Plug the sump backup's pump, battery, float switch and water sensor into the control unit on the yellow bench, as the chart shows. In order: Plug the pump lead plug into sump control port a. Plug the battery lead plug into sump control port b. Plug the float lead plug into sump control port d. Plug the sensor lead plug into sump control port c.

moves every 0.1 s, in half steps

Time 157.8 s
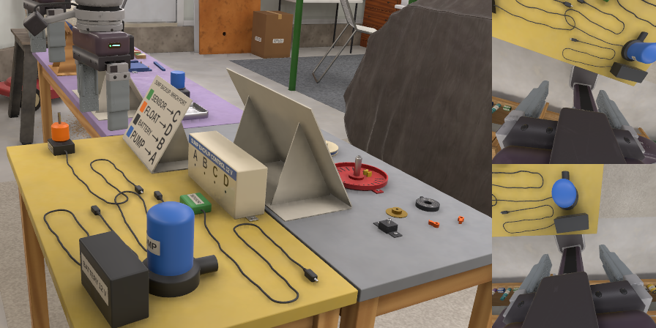C521 R456568458500600501560500420094e427460419 L414559525500600500560500420094e372458490

R499498498 L499498498
B503502503
B511509510
R499500503 B520517519
B529525528
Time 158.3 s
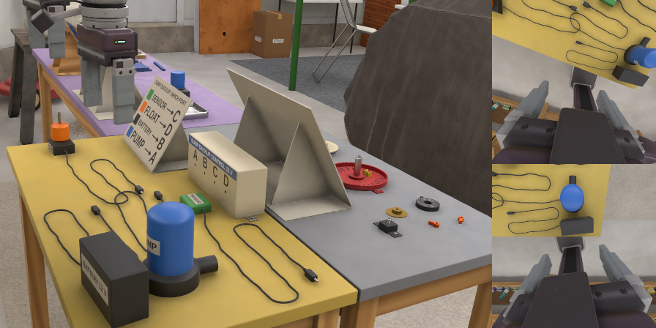C521 R456567465500600501562501422094e428460427 L412558529500600500562500422094e372458496

B537532535
B543537540
B547540544
B547540545
B545538543
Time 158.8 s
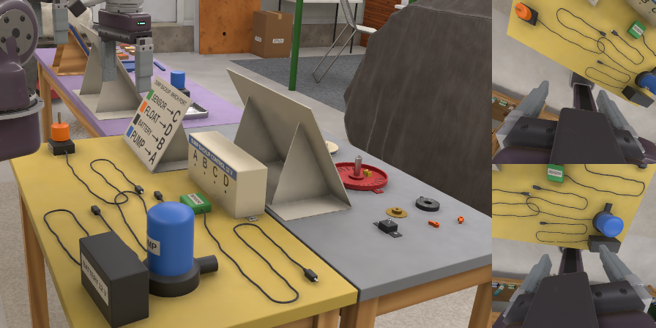C521 R454567514500600500575500434094e434461467 L400559571500600499575500433094e368459526

B541535538
B534530532
B525523525
B516515516
B507506507
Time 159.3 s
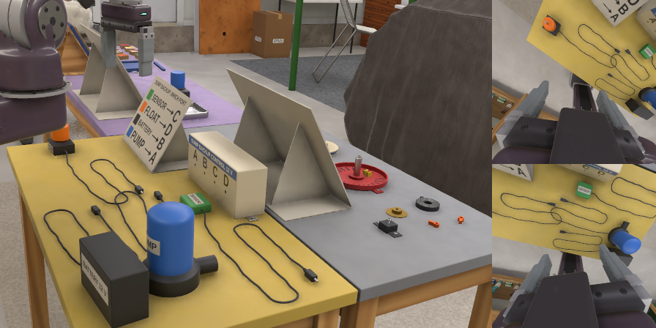C521 R449567541500600500581500441094e434460494 L389559592501600499581499441094e361458546

hold
hold
hold
hold
hold
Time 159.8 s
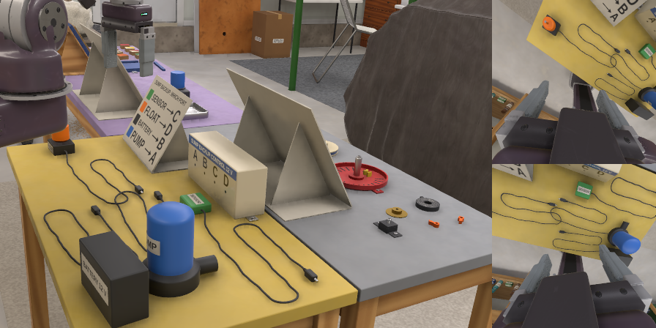C521 R449567540500600501581500441094e434461495 L389558591500600500581500441094e361459547

hold
hold
hold
hold
R505518509500492500460
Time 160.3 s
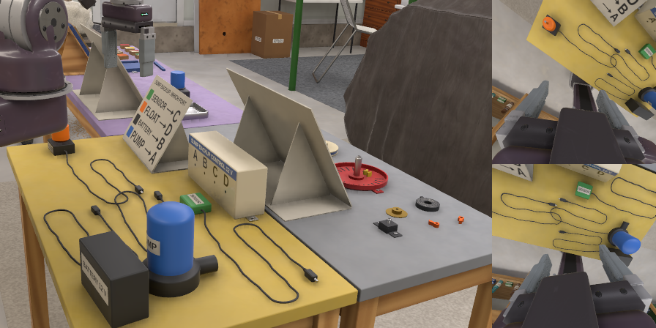C521 R449567540500600501581500442094e434461495 L389558590500600500581500441094e361459547

R509538518500484500460
R514564527500472500460
R518586536500460500469
R519598540501456502500
R517600540501454502500
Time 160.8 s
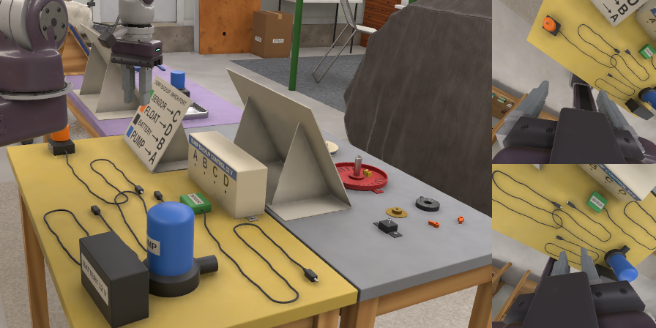C521 R453588549499600500596501471027e441471513 L389558591500600500581500441094e361459547

R517600540502454499500
R518602542502454499500
R520602542502454499500
R520600542502454499500
R520600542502452499500
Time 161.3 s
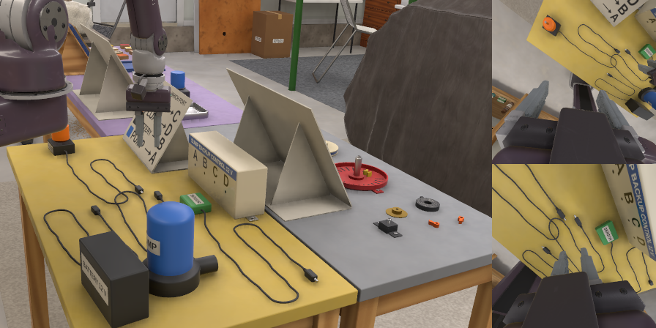C521 R457616560500600499599501515027e448493533 L389558591500600500581500441094e361459547

R517598540504454500500
R516586537503460501500
R516570532502468499500
R513548523502478499500
R508528514502486499500
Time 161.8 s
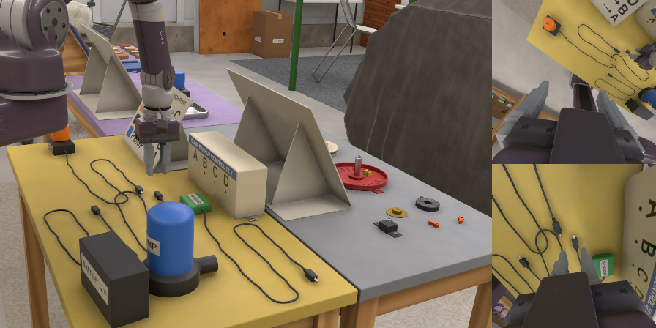C521 R460635568499600499590501544027e452514542 L389558591500600500581500441094e361458546

R505514507
hold
hold
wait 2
R505502502
hold
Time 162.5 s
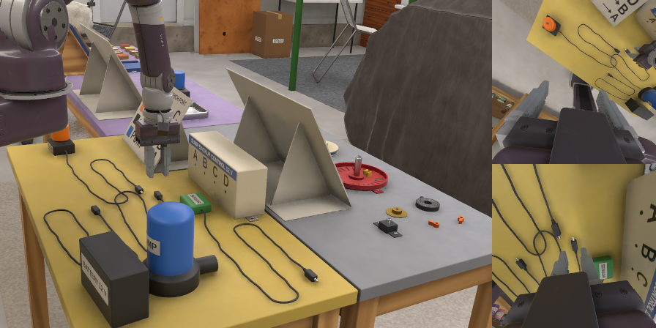C521 R460636569500600500589500545027e452516542 L389558591500600500581500441094e361459547

R505504502
hold
R504502500
hold
R504506499
R504524494
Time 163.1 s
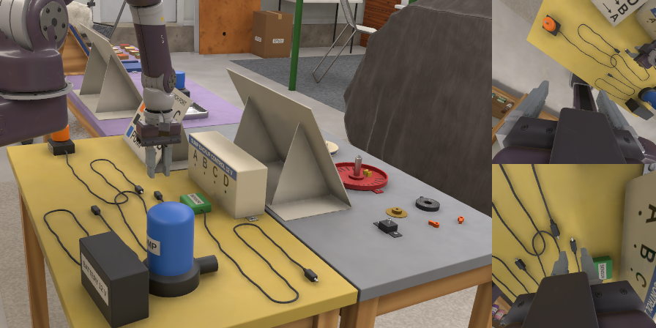C521 R461636569500600500589500545027e452516542 L389558591500600500581500441094e361458547

R507542491
R508552493
R506554493
R505542496502498499500
R504526499
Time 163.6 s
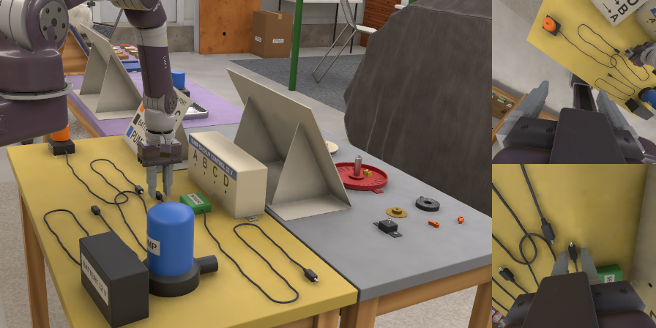C521 R462648567500600500589500546027e454527543 L389558591500600500581500441094e361458547

R502512499
hold
R503502501
hold
R503502501500500500473
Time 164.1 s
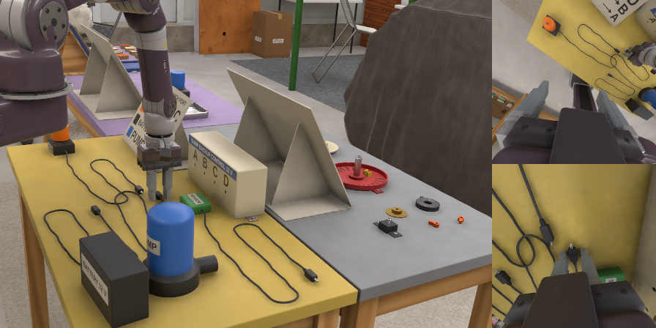C521 R461650567500600500589500546026e454528544 L389558591500600500581500441094e361458547

hold
hold
hold
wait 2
R503492501499510503500
R503480503498524501500
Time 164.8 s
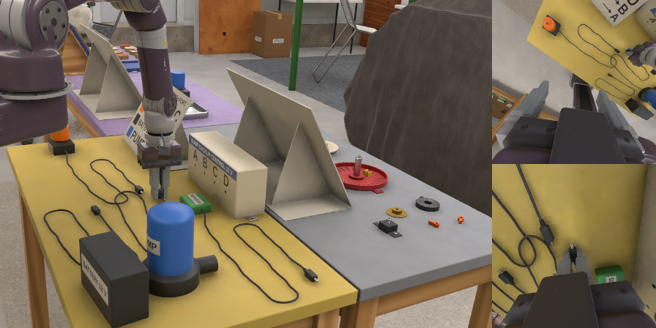C521 R461648567500600500591500541013e454527543 L389558591500600500581500441094e361459547

R506464504500542500500
R505452507500554500500
R507446512500562500500
R508446521498564501500
R509456535498564501500
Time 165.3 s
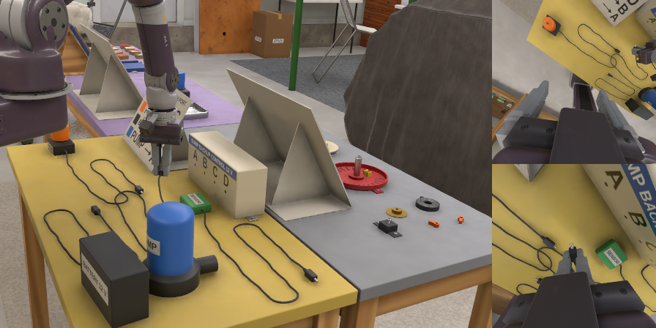C521 R463634571500600500599500487013e453516542 L389558591500600500581500441094e361459547

R511470547498564501500
R514488555500566500500
R517504558500566500500
R524518553502564499500
R528528545502562499500
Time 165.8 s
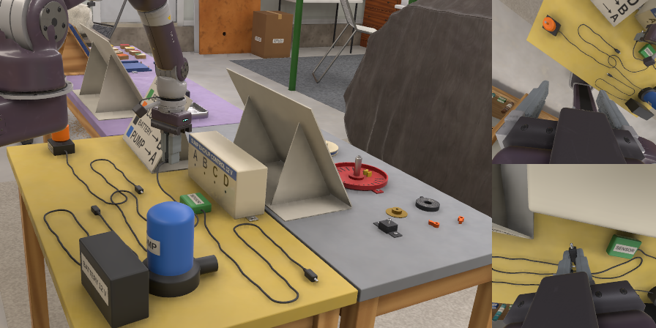C521 R467633585500600499573500432013e453521545 L389558591500600500581500441094e361458547

R530532534502556499500
R528530524502546499500
R520524514502532499500
R512516508502518499500
R508508503502508499500
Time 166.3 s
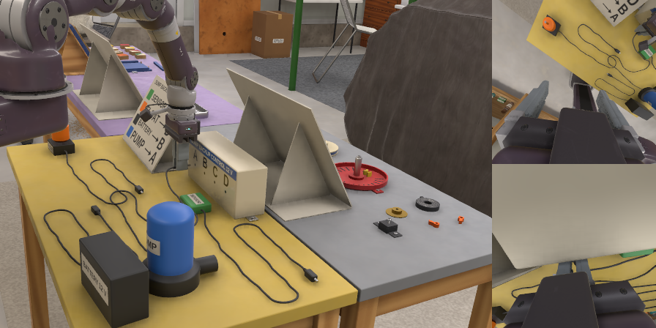C521 R471639589500600500547500412013e455531546 L389558591500600500581500441094e361458546

hold
hold
hold
R505504502
R508504503
R511504507
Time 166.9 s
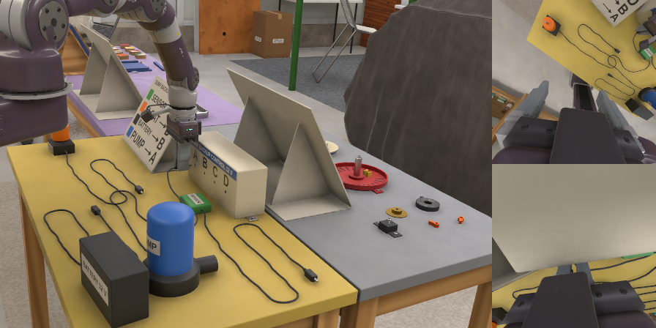C521 R472639590500600500547500412013e456532546 L389558591500600500581500441094e361458546

R511502507
R512502504
R513502506
R511502507
R511504507
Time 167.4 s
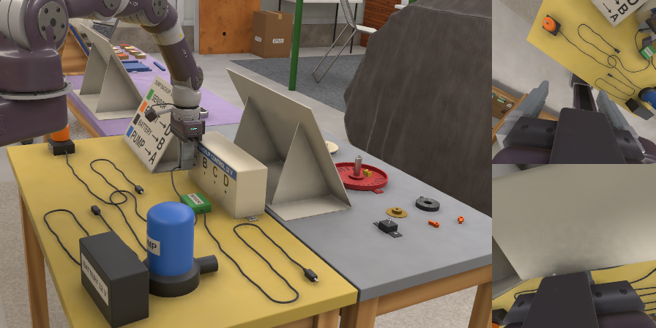C521 R474639591500600500547500412013e457534545 L389558591500600500581500441094e361458546

R514504508
R516504509
R519504510
R519504512
R519504512
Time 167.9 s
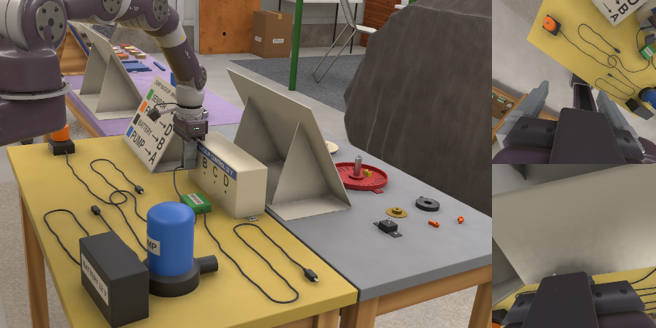C521 R476639592499600499547500412013e458536545 L389558591500600500581500441094e361459547

hold
hold
R506506504
R500506500
R499506498
R499506498
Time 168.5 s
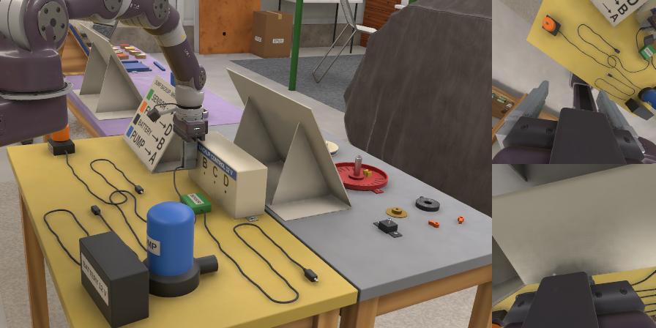C521 R476639592500600501547500412013e457535545 L390558591500600500581500441094e362459547

hold
hold
hold
R503502501500500500500
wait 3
R503502501500500500514
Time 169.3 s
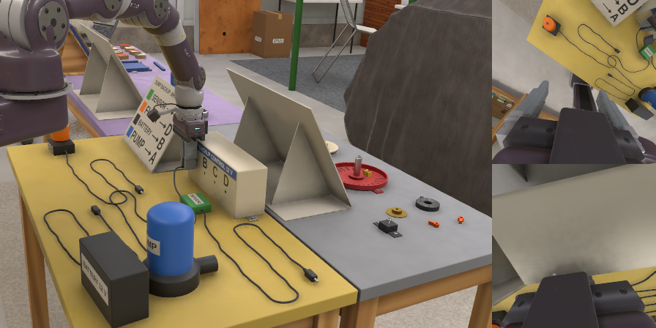C521 R476639592501600501547500412013e457535545 L389558591500600500581500441094e361458546

hold
hold
hold
R503502501
R497490497499500503500
R491472493499498503500
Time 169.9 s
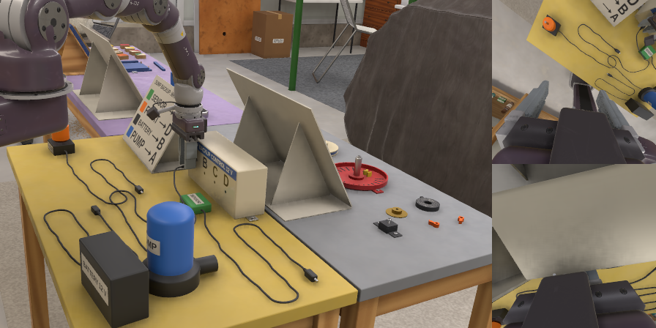C521 R475637591500600501547500412027e457533545 L389558591500600500581500441094e361458546

R475456479498486501500
R457448461498472501500
R447460445500454500500
R442484436499440503500
R439498435499434503500
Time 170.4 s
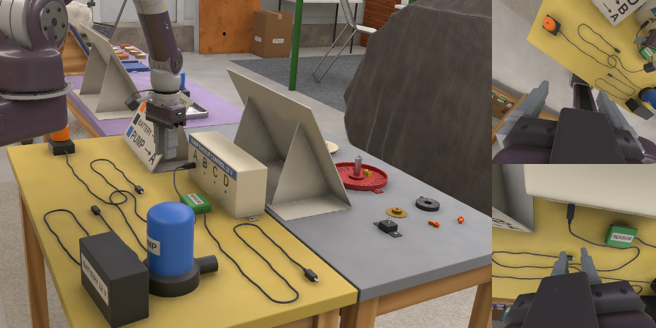C521 R461627578500600501577500437027e451514543 L389558591500600500581500441094e361458547

R439502435498432501500
R438502433498430501500
R438502433499430503500
R440502433499432503500
R440504433498432501500
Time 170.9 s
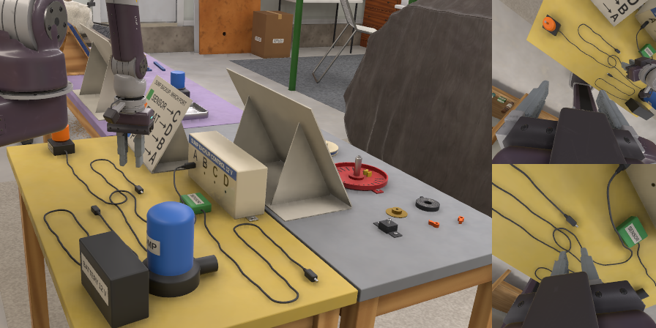C521 R444627560500600501600500497027e442505540 L389558591500600500581500441094e361459547

R441514435498432501500
R443524440498434501500
R453532449499440503500
R463534458499450503500
R475528473499466503500e469520509 Le490498497
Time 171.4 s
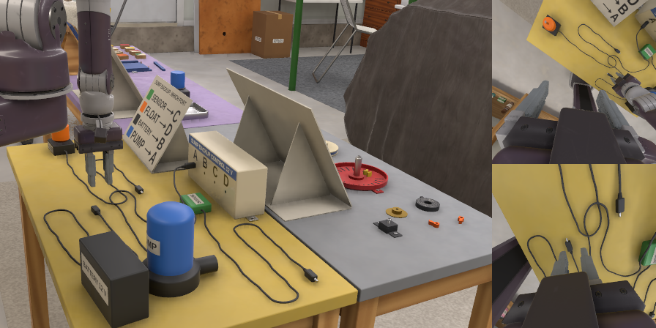C521 R430634546500600500586500550027e432508540 L389558591500600500581500441094e361459547

R487518483498478501500e476514509
R497510493500490500500
hold
hold
R503522497
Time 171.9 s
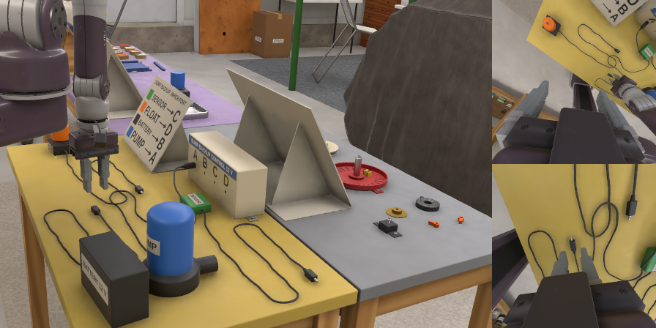C521 R429636544501600500583499556027e430510541 L389558591500600500581500441094e361459547

R505544492
R507554491
R506552493
R502540495
R501524497
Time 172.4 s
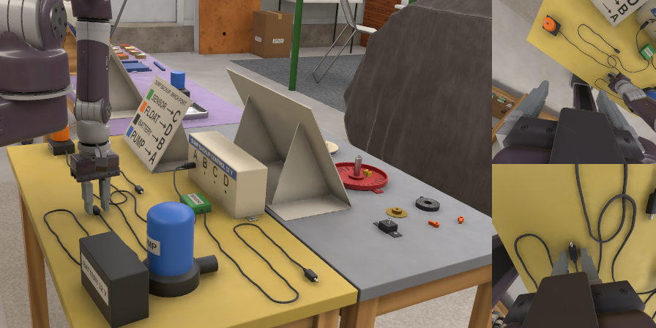C521 R430648542500600500583500556027e431522544 L389558591500600500581500441094e361459547

R502512499
R503504501
hold
hold
R503502501501498502473
hold
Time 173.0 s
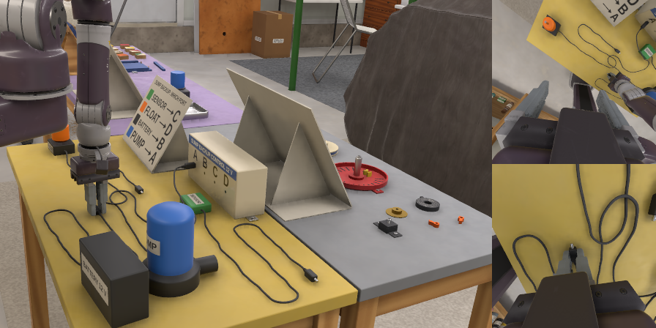C521 R430649542500600500582500557013e432523544 L389558591500600500581500441094e361459547

hold
hold
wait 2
R505488502500510500500
R510470505500522500500
R517448511498538501500
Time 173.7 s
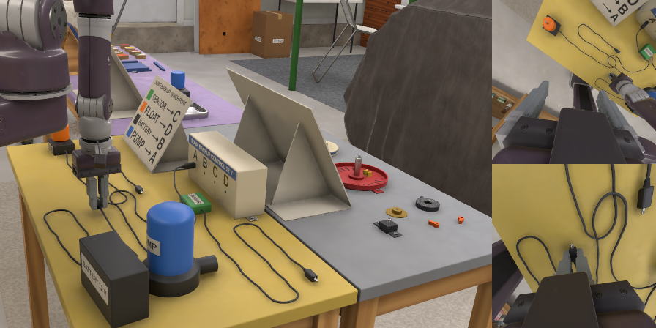C521 R431645543500600500589500546013e432520543 L389558591500600500581500441094e361459547

R526432518498552501500
R543436529497558499500
R558450540498560501500
R568472549500560500500
R574490553501560502500
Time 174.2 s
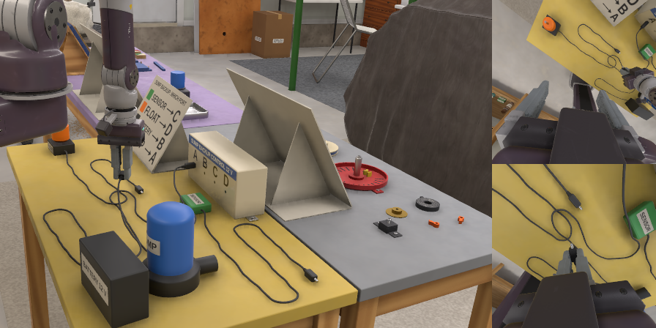C521 R444631553500600500600500493013e441506539 L389558591500600500581500441094e361459547

R578500554500560500500
R579502556499562498500
R578504554499560498500
R578506554501560497500
R577514552501560497500
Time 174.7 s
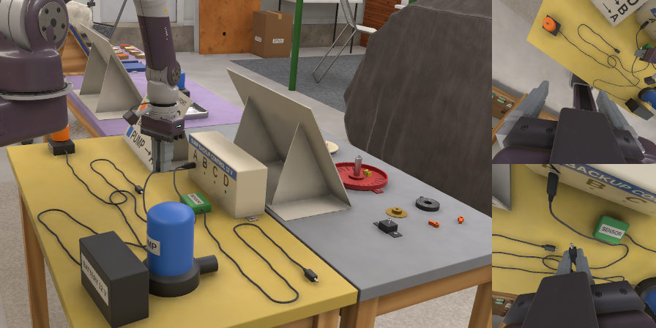C521 R465631568500600500579500438013e454512540 L389558591500600500581500441094e361459546

R574524549502558499500
R562532541502550499500
R549534528501542497500
R533528520501530497500
R519520512502516499500
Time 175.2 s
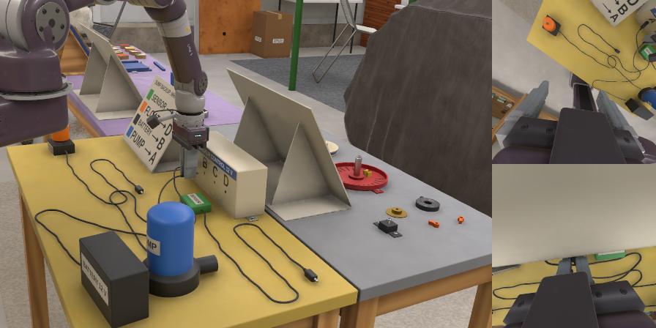C521 R478638576500600500549500413013e461524541 L389558591500600500581500441094e361459546

R510512505500508500500
hold
hold
hold
R505498502
R510496503
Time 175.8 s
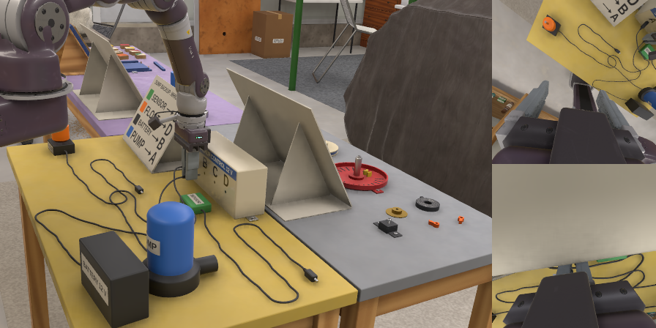C521 R479639576500600500547500412013e462526541 L389558591500600500581500441094e361459546

R512498504
R513500506
R513500506
R511502507
R511504507
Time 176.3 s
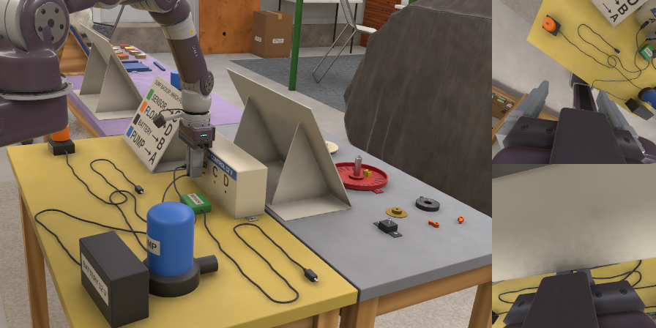C521 R481638577499600500547500412013e463527541 L389558591500600500581500441094e361459546

R513502506
R514500508
R516500509
R519502510
R519502512
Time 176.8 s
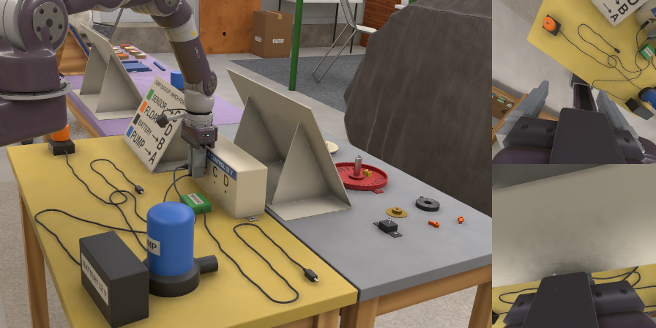C521 R482638578499600499547500412013e464528541 L389558591500600500581500441094e361459547

R519502512503500497500
hold
hold
hold
R505502502
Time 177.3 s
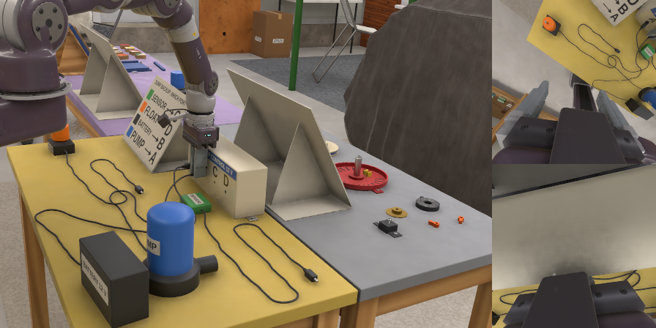C521 R483638579499600499547500412013e464529541 L389558591500600500581500441094e361459547

R500502500
R497502499
hold
hold
hold
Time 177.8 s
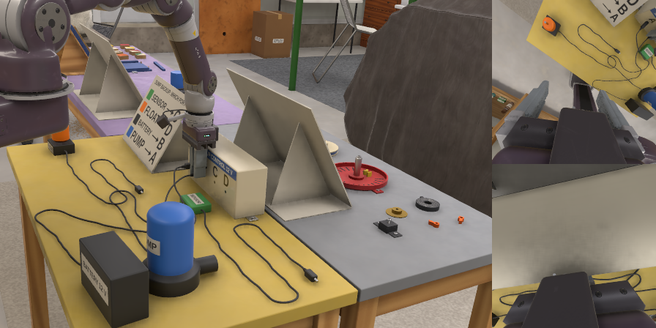C521 R483638579500600500547500412013e464528541 L390558591500600500581500441094e361459546

hold
hold
R503502501500500500500
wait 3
R503502501
hold
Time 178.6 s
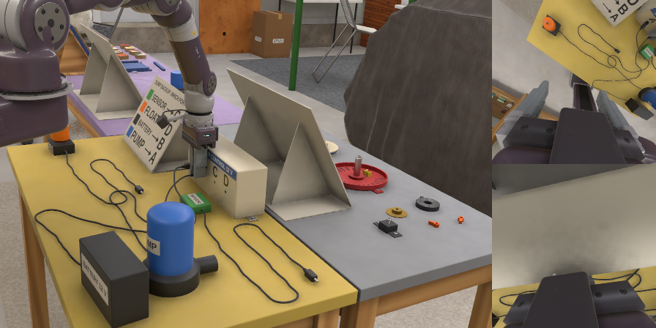C521 R483638579501600500547500412013e464528541 L389558591500600500581500441094e361459546

hold
hold
R503502501500500500514
hold
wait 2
R502500499
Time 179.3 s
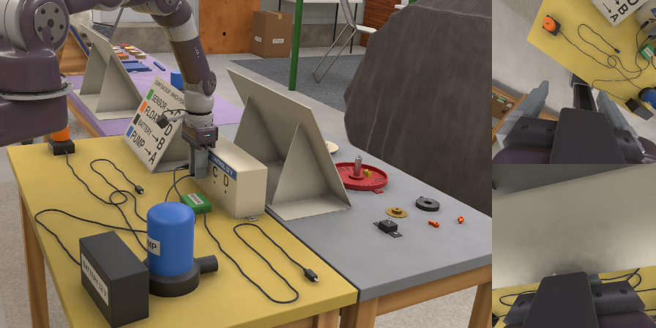C521 R483638579501600500547500412027e464528541 L389558591500600500581500441094e361459546

R497484497499500503500
R488466496499502503500
R472454494500512500500
R459454492500528500500
R455468494498544501500
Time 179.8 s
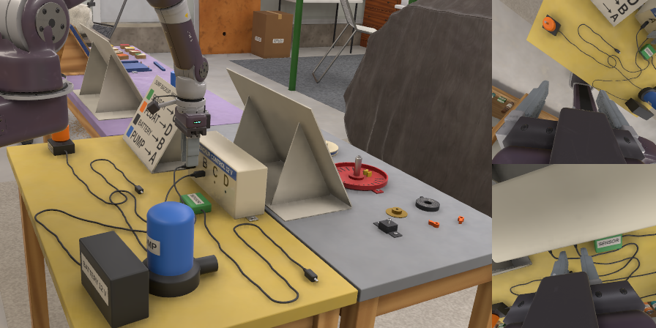C521 R477629577500600501537500407027e460516540 L389558591500600500581500441094e361459546

R457486495498556501500
R457498495498562501500
R456502495501562502500
R456504497500562500500
R456506495498562501500
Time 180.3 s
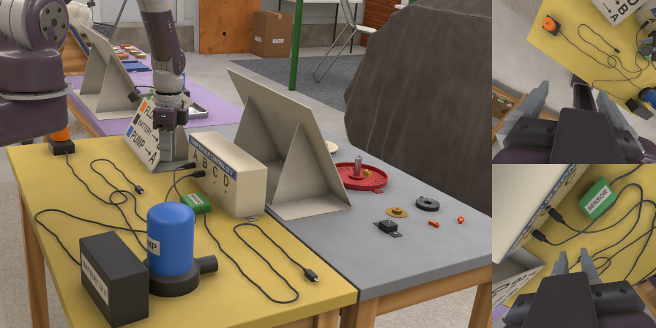C521 R465627576500600500487500401027e452512541 L389558591500600500581500441094e361459546

R456512495500562500500
R459518494500560500500
R463524497501560502500
R466528496501560502500
R473528497500552500500
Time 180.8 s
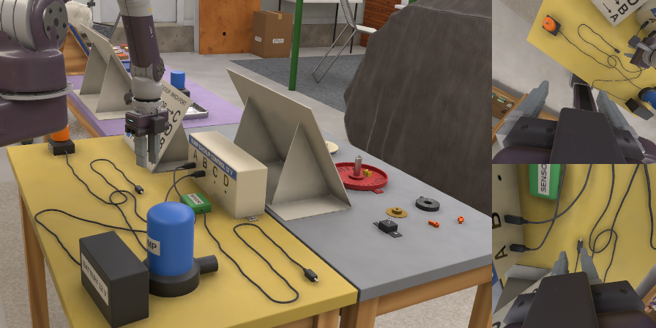C521 R452632574500600500430500429027e445514544 L389558591500600500581500441094e361459546

R482524498500542500500
R489518500500528500500
R496512500500516500500
hold
hold
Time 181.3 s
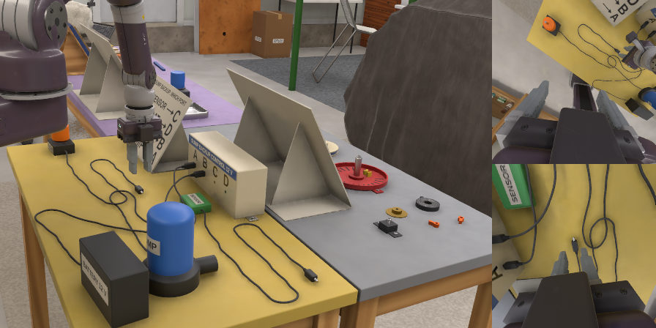C521 R449636574500600500415500447027e443517545 L389558591500600500581500441094e361459546

R503506501
R500522504
R497540508
R497550508
R497550508
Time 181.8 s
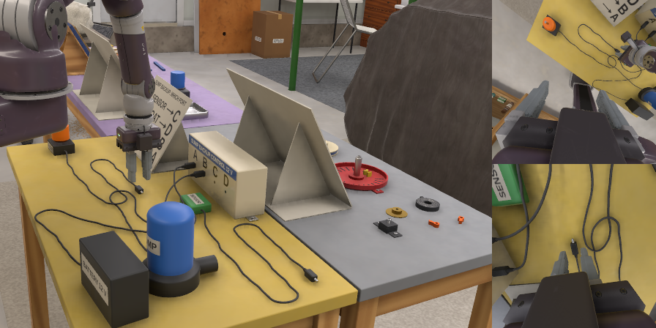C521 R448643575500600499415500447027e443524547 L389558591500600500581500441094e361459546

R500538504
R503524501
R503512501
hold
hold
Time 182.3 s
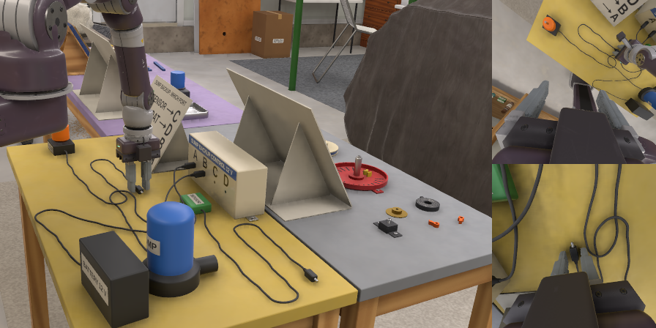C521 R447649576500600500415500447027e442529547 L389558591500600500581500441094e361459546

R503502501500500500473
hold
hold
hold
hold
hold
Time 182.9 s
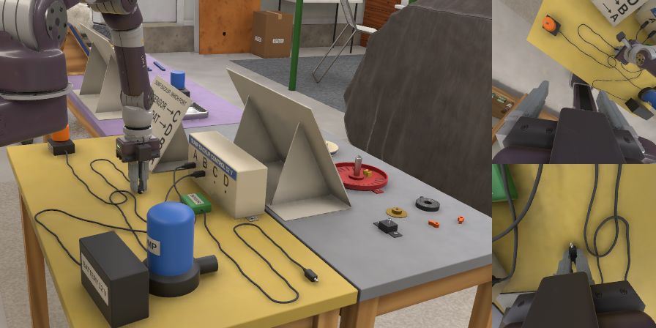C521 R447649576500600500415500447013e442529547 L389558591500600500581500441094e361459546

hold
hold
R506486498501490502500
R511468496501478502500
R519444488500462500500
R529428480498448501500
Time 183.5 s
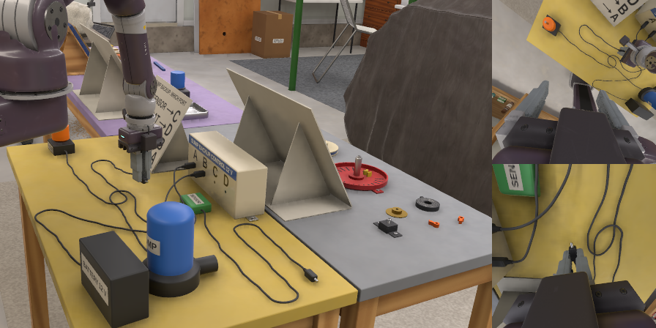C521 R450639574500600501429501430013e444522546 L389558591500600500581500441094e361459546

R547434467498440501500
R564452454498438501500
R575476444498436501500
R580494440498436501500
R582502439498438501500
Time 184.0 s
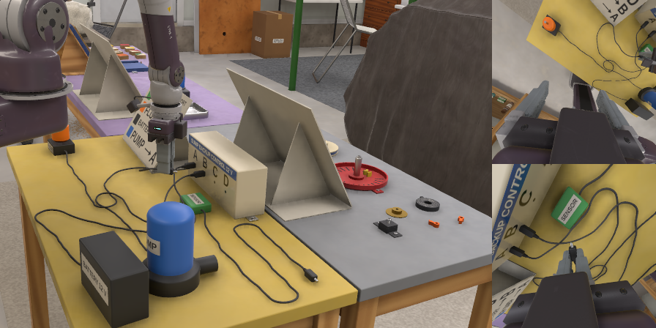C521 R468630560500600501481501402013e456509537 L389558591500600500581500441094e361459547

R582504439498438501500
R584510445498436501500
R583520454499438498500
R574532474499446498500
R561538492499456498500
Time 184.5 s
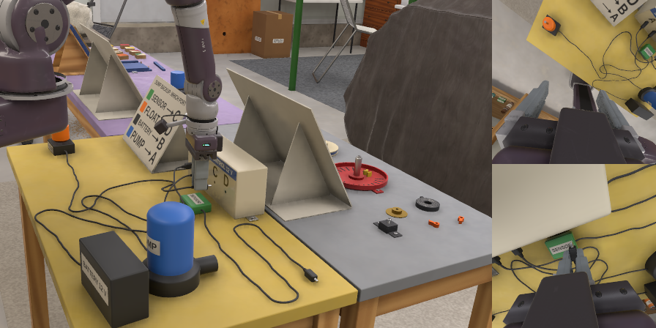C521 R488635549499600500535500406013e472513528 L389558591500600500581500441094e361459547

R541532502500470500500
R524522506500482500500
R512512504499490498500
hold
R502504499500500500500
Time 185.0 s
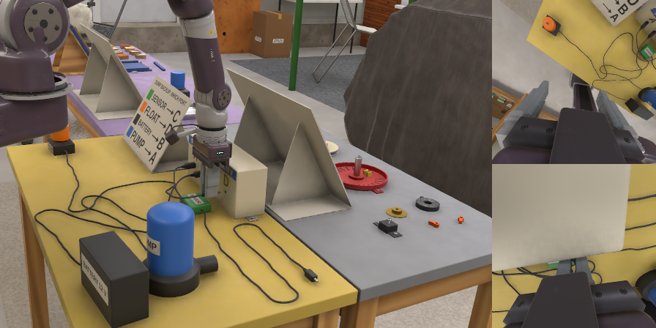C521 R492638550500600500547500412013e475519528 L389558591500600500581500441094e361459546

hold
R504504500
R508502503
R510502505
R512504504
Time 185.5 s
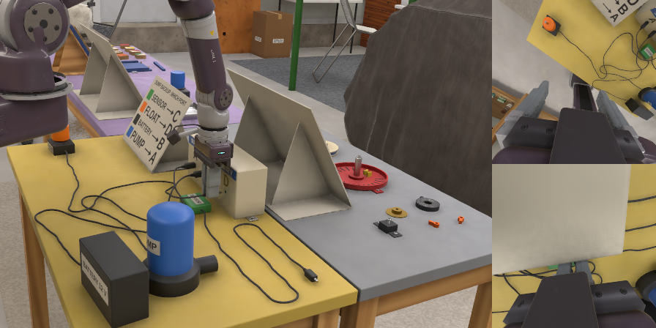C521 R493638550500600500547500412013e475519528 L389558591500600500581500441094e361459546

R512504504
R512502504
R512502504
R512502504
R513502506
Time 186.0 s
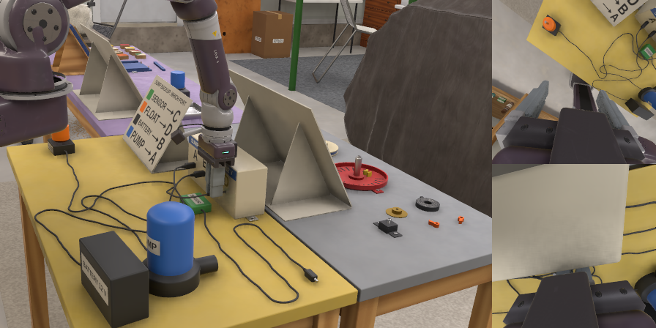C521 R495638551500600500547500412013e476520528 L389558591500600500581500441094e361459546

R515504505
R515504505
R517504506
R521506509
R521506509
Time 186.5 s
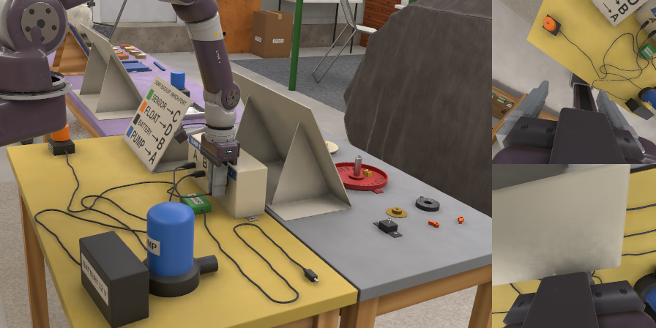C521 R497638551499600499547500412013e477521528 L389558591500600500581499441094e361459547

R523506510
hold
hold
R508506503
R502506499
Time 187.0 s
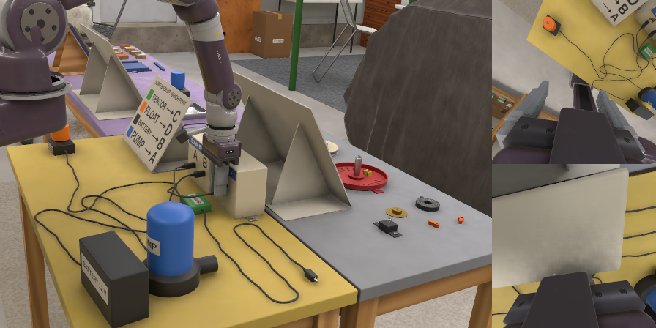C521 R497638552500600500547500412013e477521528 L389558591500600500581500441094e361459547

R499506498
hold
hold
hold
hold
hold
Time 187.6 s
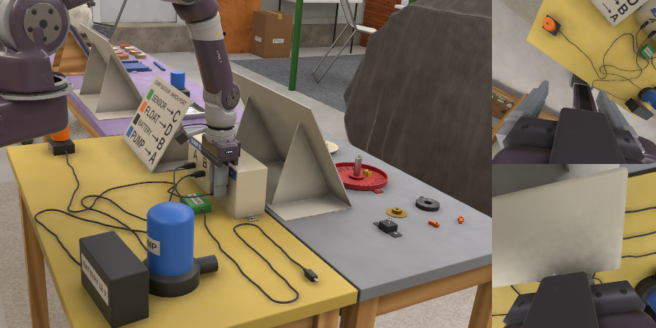C521 R497638552501600500547500412013e477521528 L389558591500600500581500441094e361459547

R501506497499500503514
hold
hold
R503502501500500500500
R500492500
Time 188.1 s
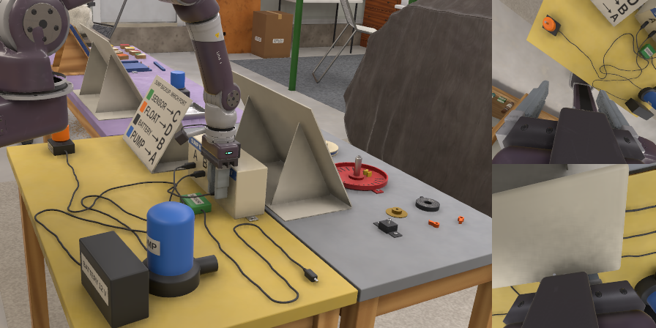C521 R497639551500600500547500411027e477521528 L389558591500600500581500441094e361459546

R499476496
R507460480500508500500
R525446454500522500500
R545456434501538502500
R563480418499552503500
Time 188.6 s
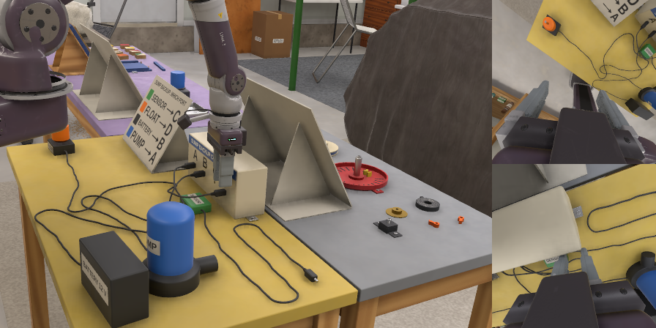C521 R501627542500600501532501405027e479510520 L389558591500600500581499441094e361459546

R574498412498560501500
R576504412498564501500
R575506410498564501500
R575506410497564499500
R575504410497564499500
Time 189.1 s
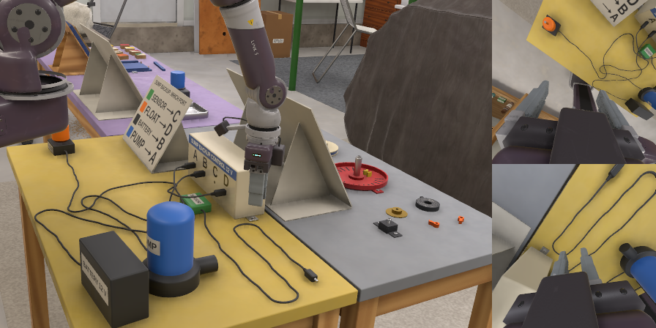C521 R521627518500600501474501404027e491511503 L389558591500600500581500441094e361459547

R577504409497562499500
R577510411497562499500
R576522412497564499500
R566532420497558499500
R554540435499550498500
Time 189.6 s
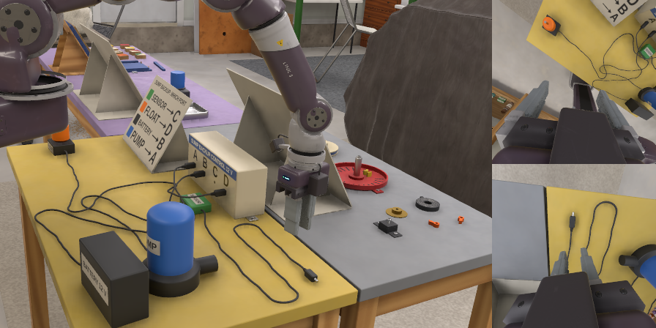C521 R538629496499600500428500430027e500520486 L389558591500600500581499441094e361459547

R542536452499538498500
R527528470497524499500
R516518485497514499500
hold
hold
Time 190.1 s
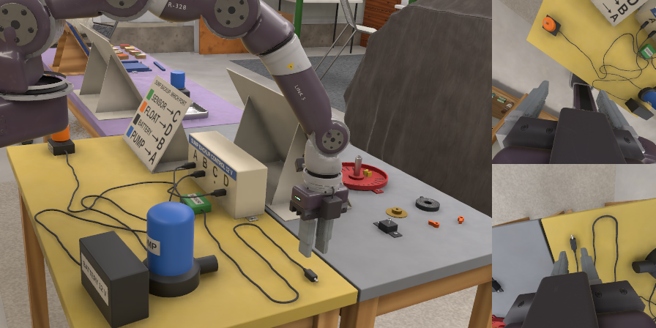C521 R546636486500600500413500451027e502527482 L389558591500600500581500441094e361459547

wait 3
R506504500
hold
hold
R504504500
hold
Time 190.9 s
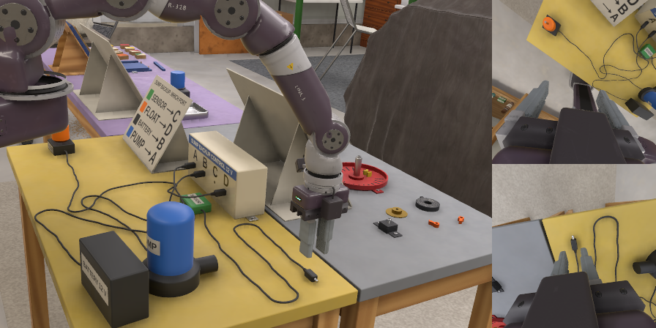C521 R546636486500600500413500451027e503528482 L389558591500600500581500441094e361459547

hold
R503524501500502500500
R501546504500504500500
R500558504501504502500
R501556504
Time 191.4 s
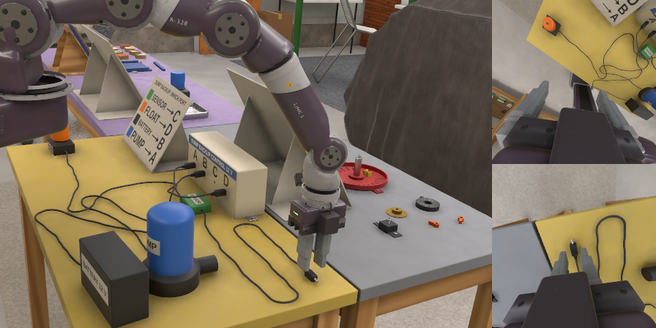C521 R545645487499600500412499453027e503535482 L389558591500600500581500441094e361459547

R503542503500502500500
R503526501
R504514500
hold
hold
hold
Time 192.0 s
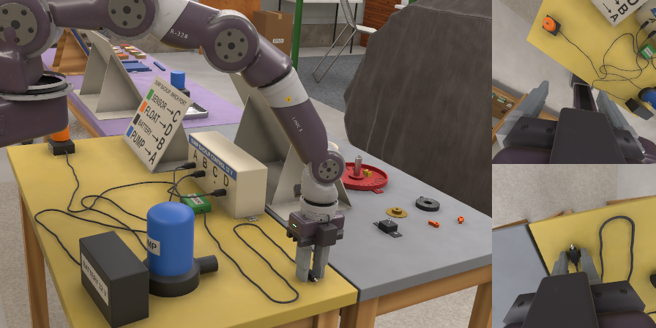C521 R545650487500600500411500454027e503541482 L389558591500600500581500441094e361459547

R504504500500500500473
hold
hold
hold
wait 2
R498486507500492500500
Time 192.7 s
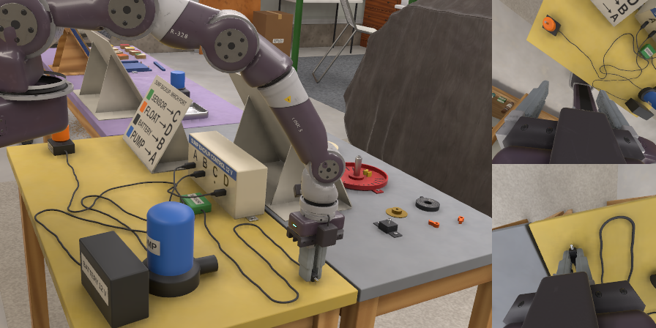C521 R545650487500600500411500454013e503541482 L389558591500600500581500441094e361459547

R492464514500484500500
R486438525500472500500
R475422535501462502500
R457436555501458502500
R440464572500456504500
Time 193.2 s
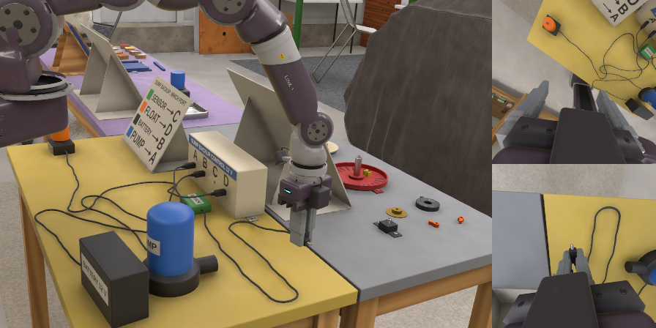C521 R539634495501600500428501431013e500521488 L389558591500600500581500441094e361459547

R429486583500454504500
R426498586501454502500
R425502584501454502500
R425504584501456502500
R425504584501456502500
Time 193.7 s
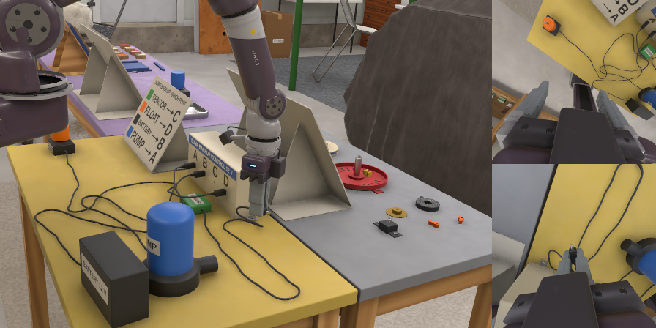C521 R518631518501600499463499407013e491514505 L389558591500600500581500441094e361459547

R426502586503454503500
R424504587501454504500
R426504586501456502500
R426502586501456502500
R424502587501454502500
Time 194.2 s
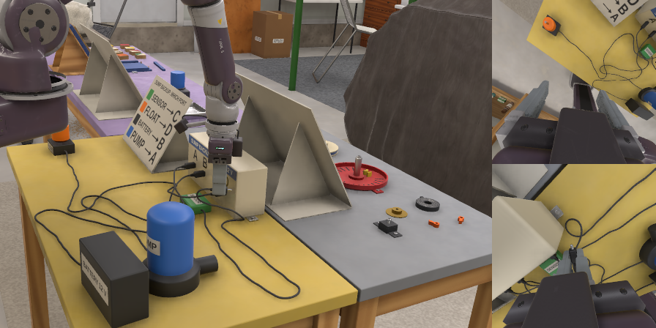C521 R496631542501600499504499400013e477512522 L389558591500600500581500441094e361459547

R426506586503454501500
R435512582503456503500
R470528569501462504500
R508542550501468502500
R522540530503478501500
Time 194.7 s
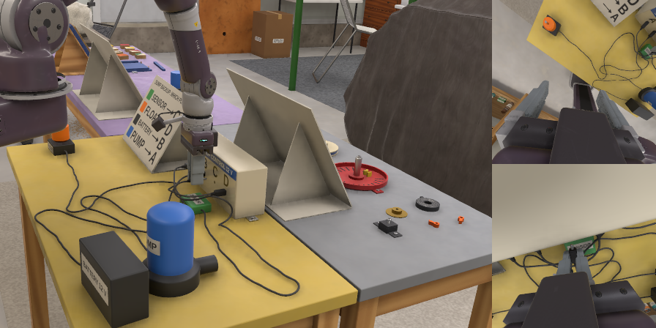C521 R484636561500600499541499409013e468519534 L389558591500600500581500441094e361459546

R521528516502486499500
hold
R505504502
R503504501
hold
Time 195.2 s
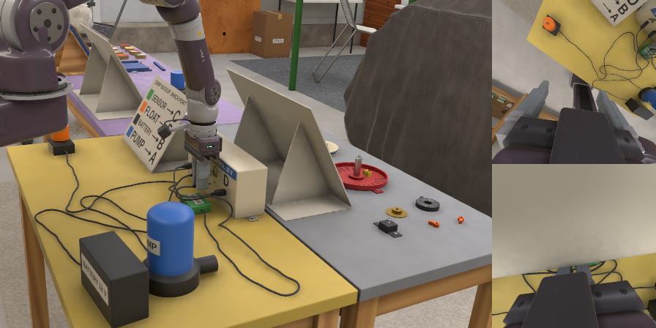C521 R486640563500600500547500412013e468523535 L389558591500600500581500441094e361459546

hold
R508502503
R511500507
R511500507
R511502507
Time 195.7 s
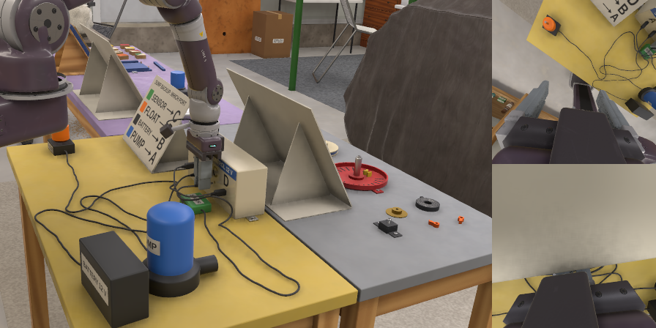C521 R487639564500600500547500412013e469524535 L389558591500600500581500441094e361459546

R513504506
R513502506
R513504506
R517506506
R518504508
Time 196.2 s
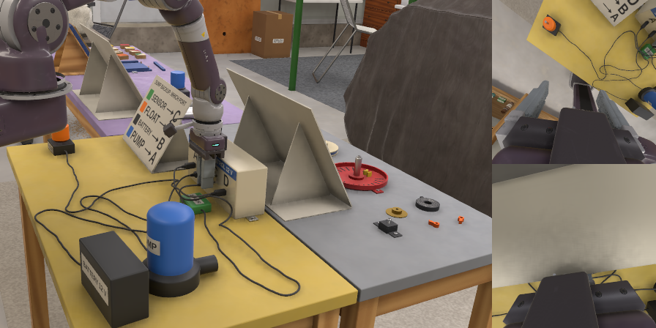C521 R489639565500600500547500412013e470525535 L389558591500600500581500441094e361459547

R521506509
R521506509
R523506510
hold
hold
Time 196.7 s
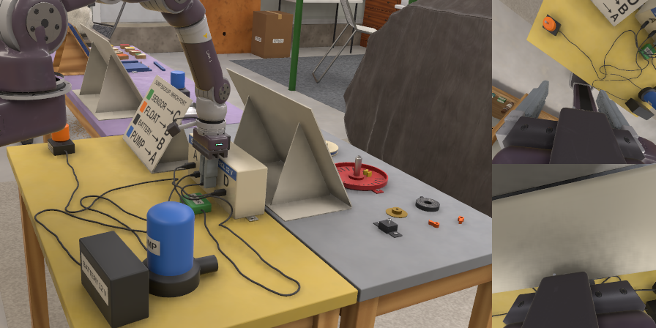C521 R491639565499600499547500412013e471526534 L389558591500600500581500441094e361459547

R510506503
R502508499
hold
R501508497
hold
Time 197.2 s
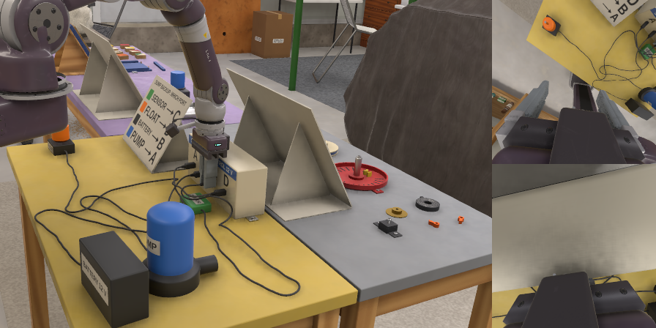C521 R491639565500600500547500412013e470525535 L389558591500600500581500441094e361459547

hold
hold
R503502501500500500500
hold
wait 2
R503502501500500500514
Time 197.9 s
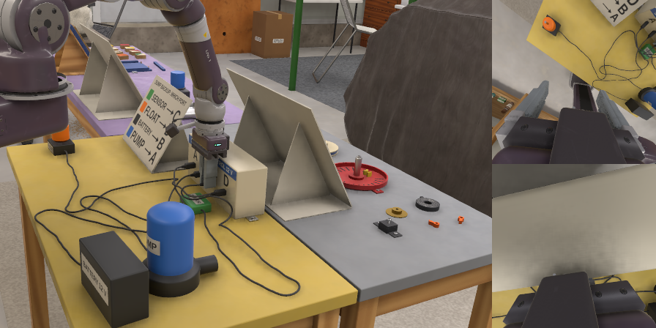C521 R491639565501600500547500412013e470525535 L389558591500600500581500441094e361459546

hold
hold
hold
hold
R499494498501500502500
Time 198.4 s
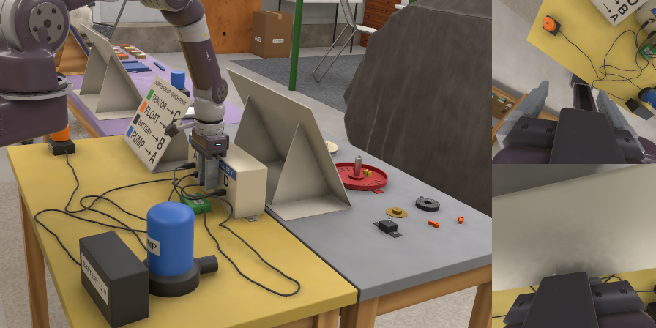C521 R490639565501600500547500412027e470525535 L389558591500600500581500441094e361459546

R494478496
R484456491
R471436485498500501500
R455432476
R441438473
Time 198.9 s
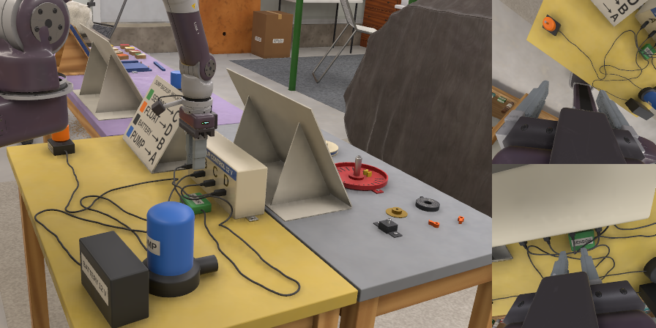C521 R481624561501600501547500412027e465509532 L389558591500600500581500441094e361459546

R441452473
R448464477
R463476482
R479486489
R492494497
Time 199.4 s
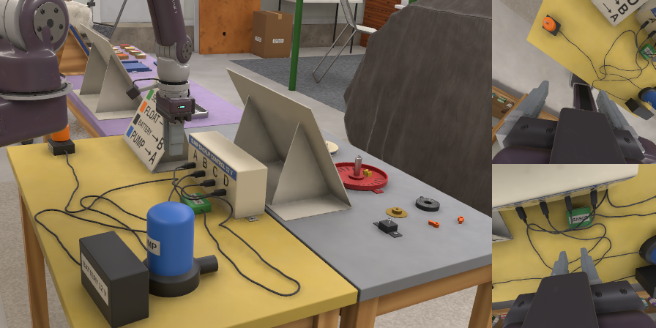C521 R470616556500600500547500412027e457497529 L389558591500600500581500441094e361459547

hold
hold
R502502499
hold
hold
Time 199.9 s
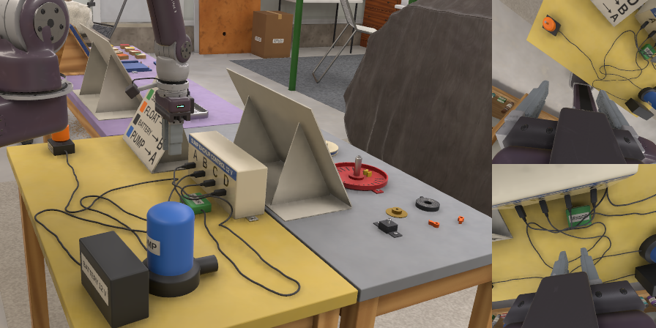C521 R470615556500600500547500412027e457497529 L389558591500600500581500441094e361459547

hold
hold
hold
hold
hold
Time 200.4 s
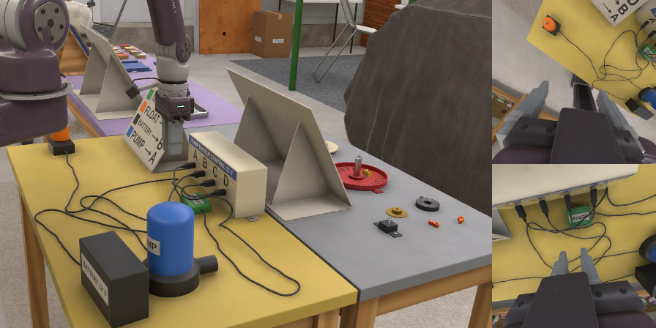C521 R470615556500600500547500412027e457497529 L389558591500600500581500441094e361459547

hold
hold
hold
hold
hold
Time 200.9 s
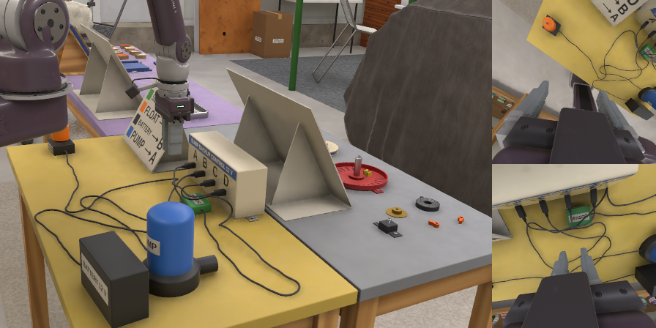C521 R470615556500600500547500412027e457497529 L389558591500600500581500441094e361459547

done
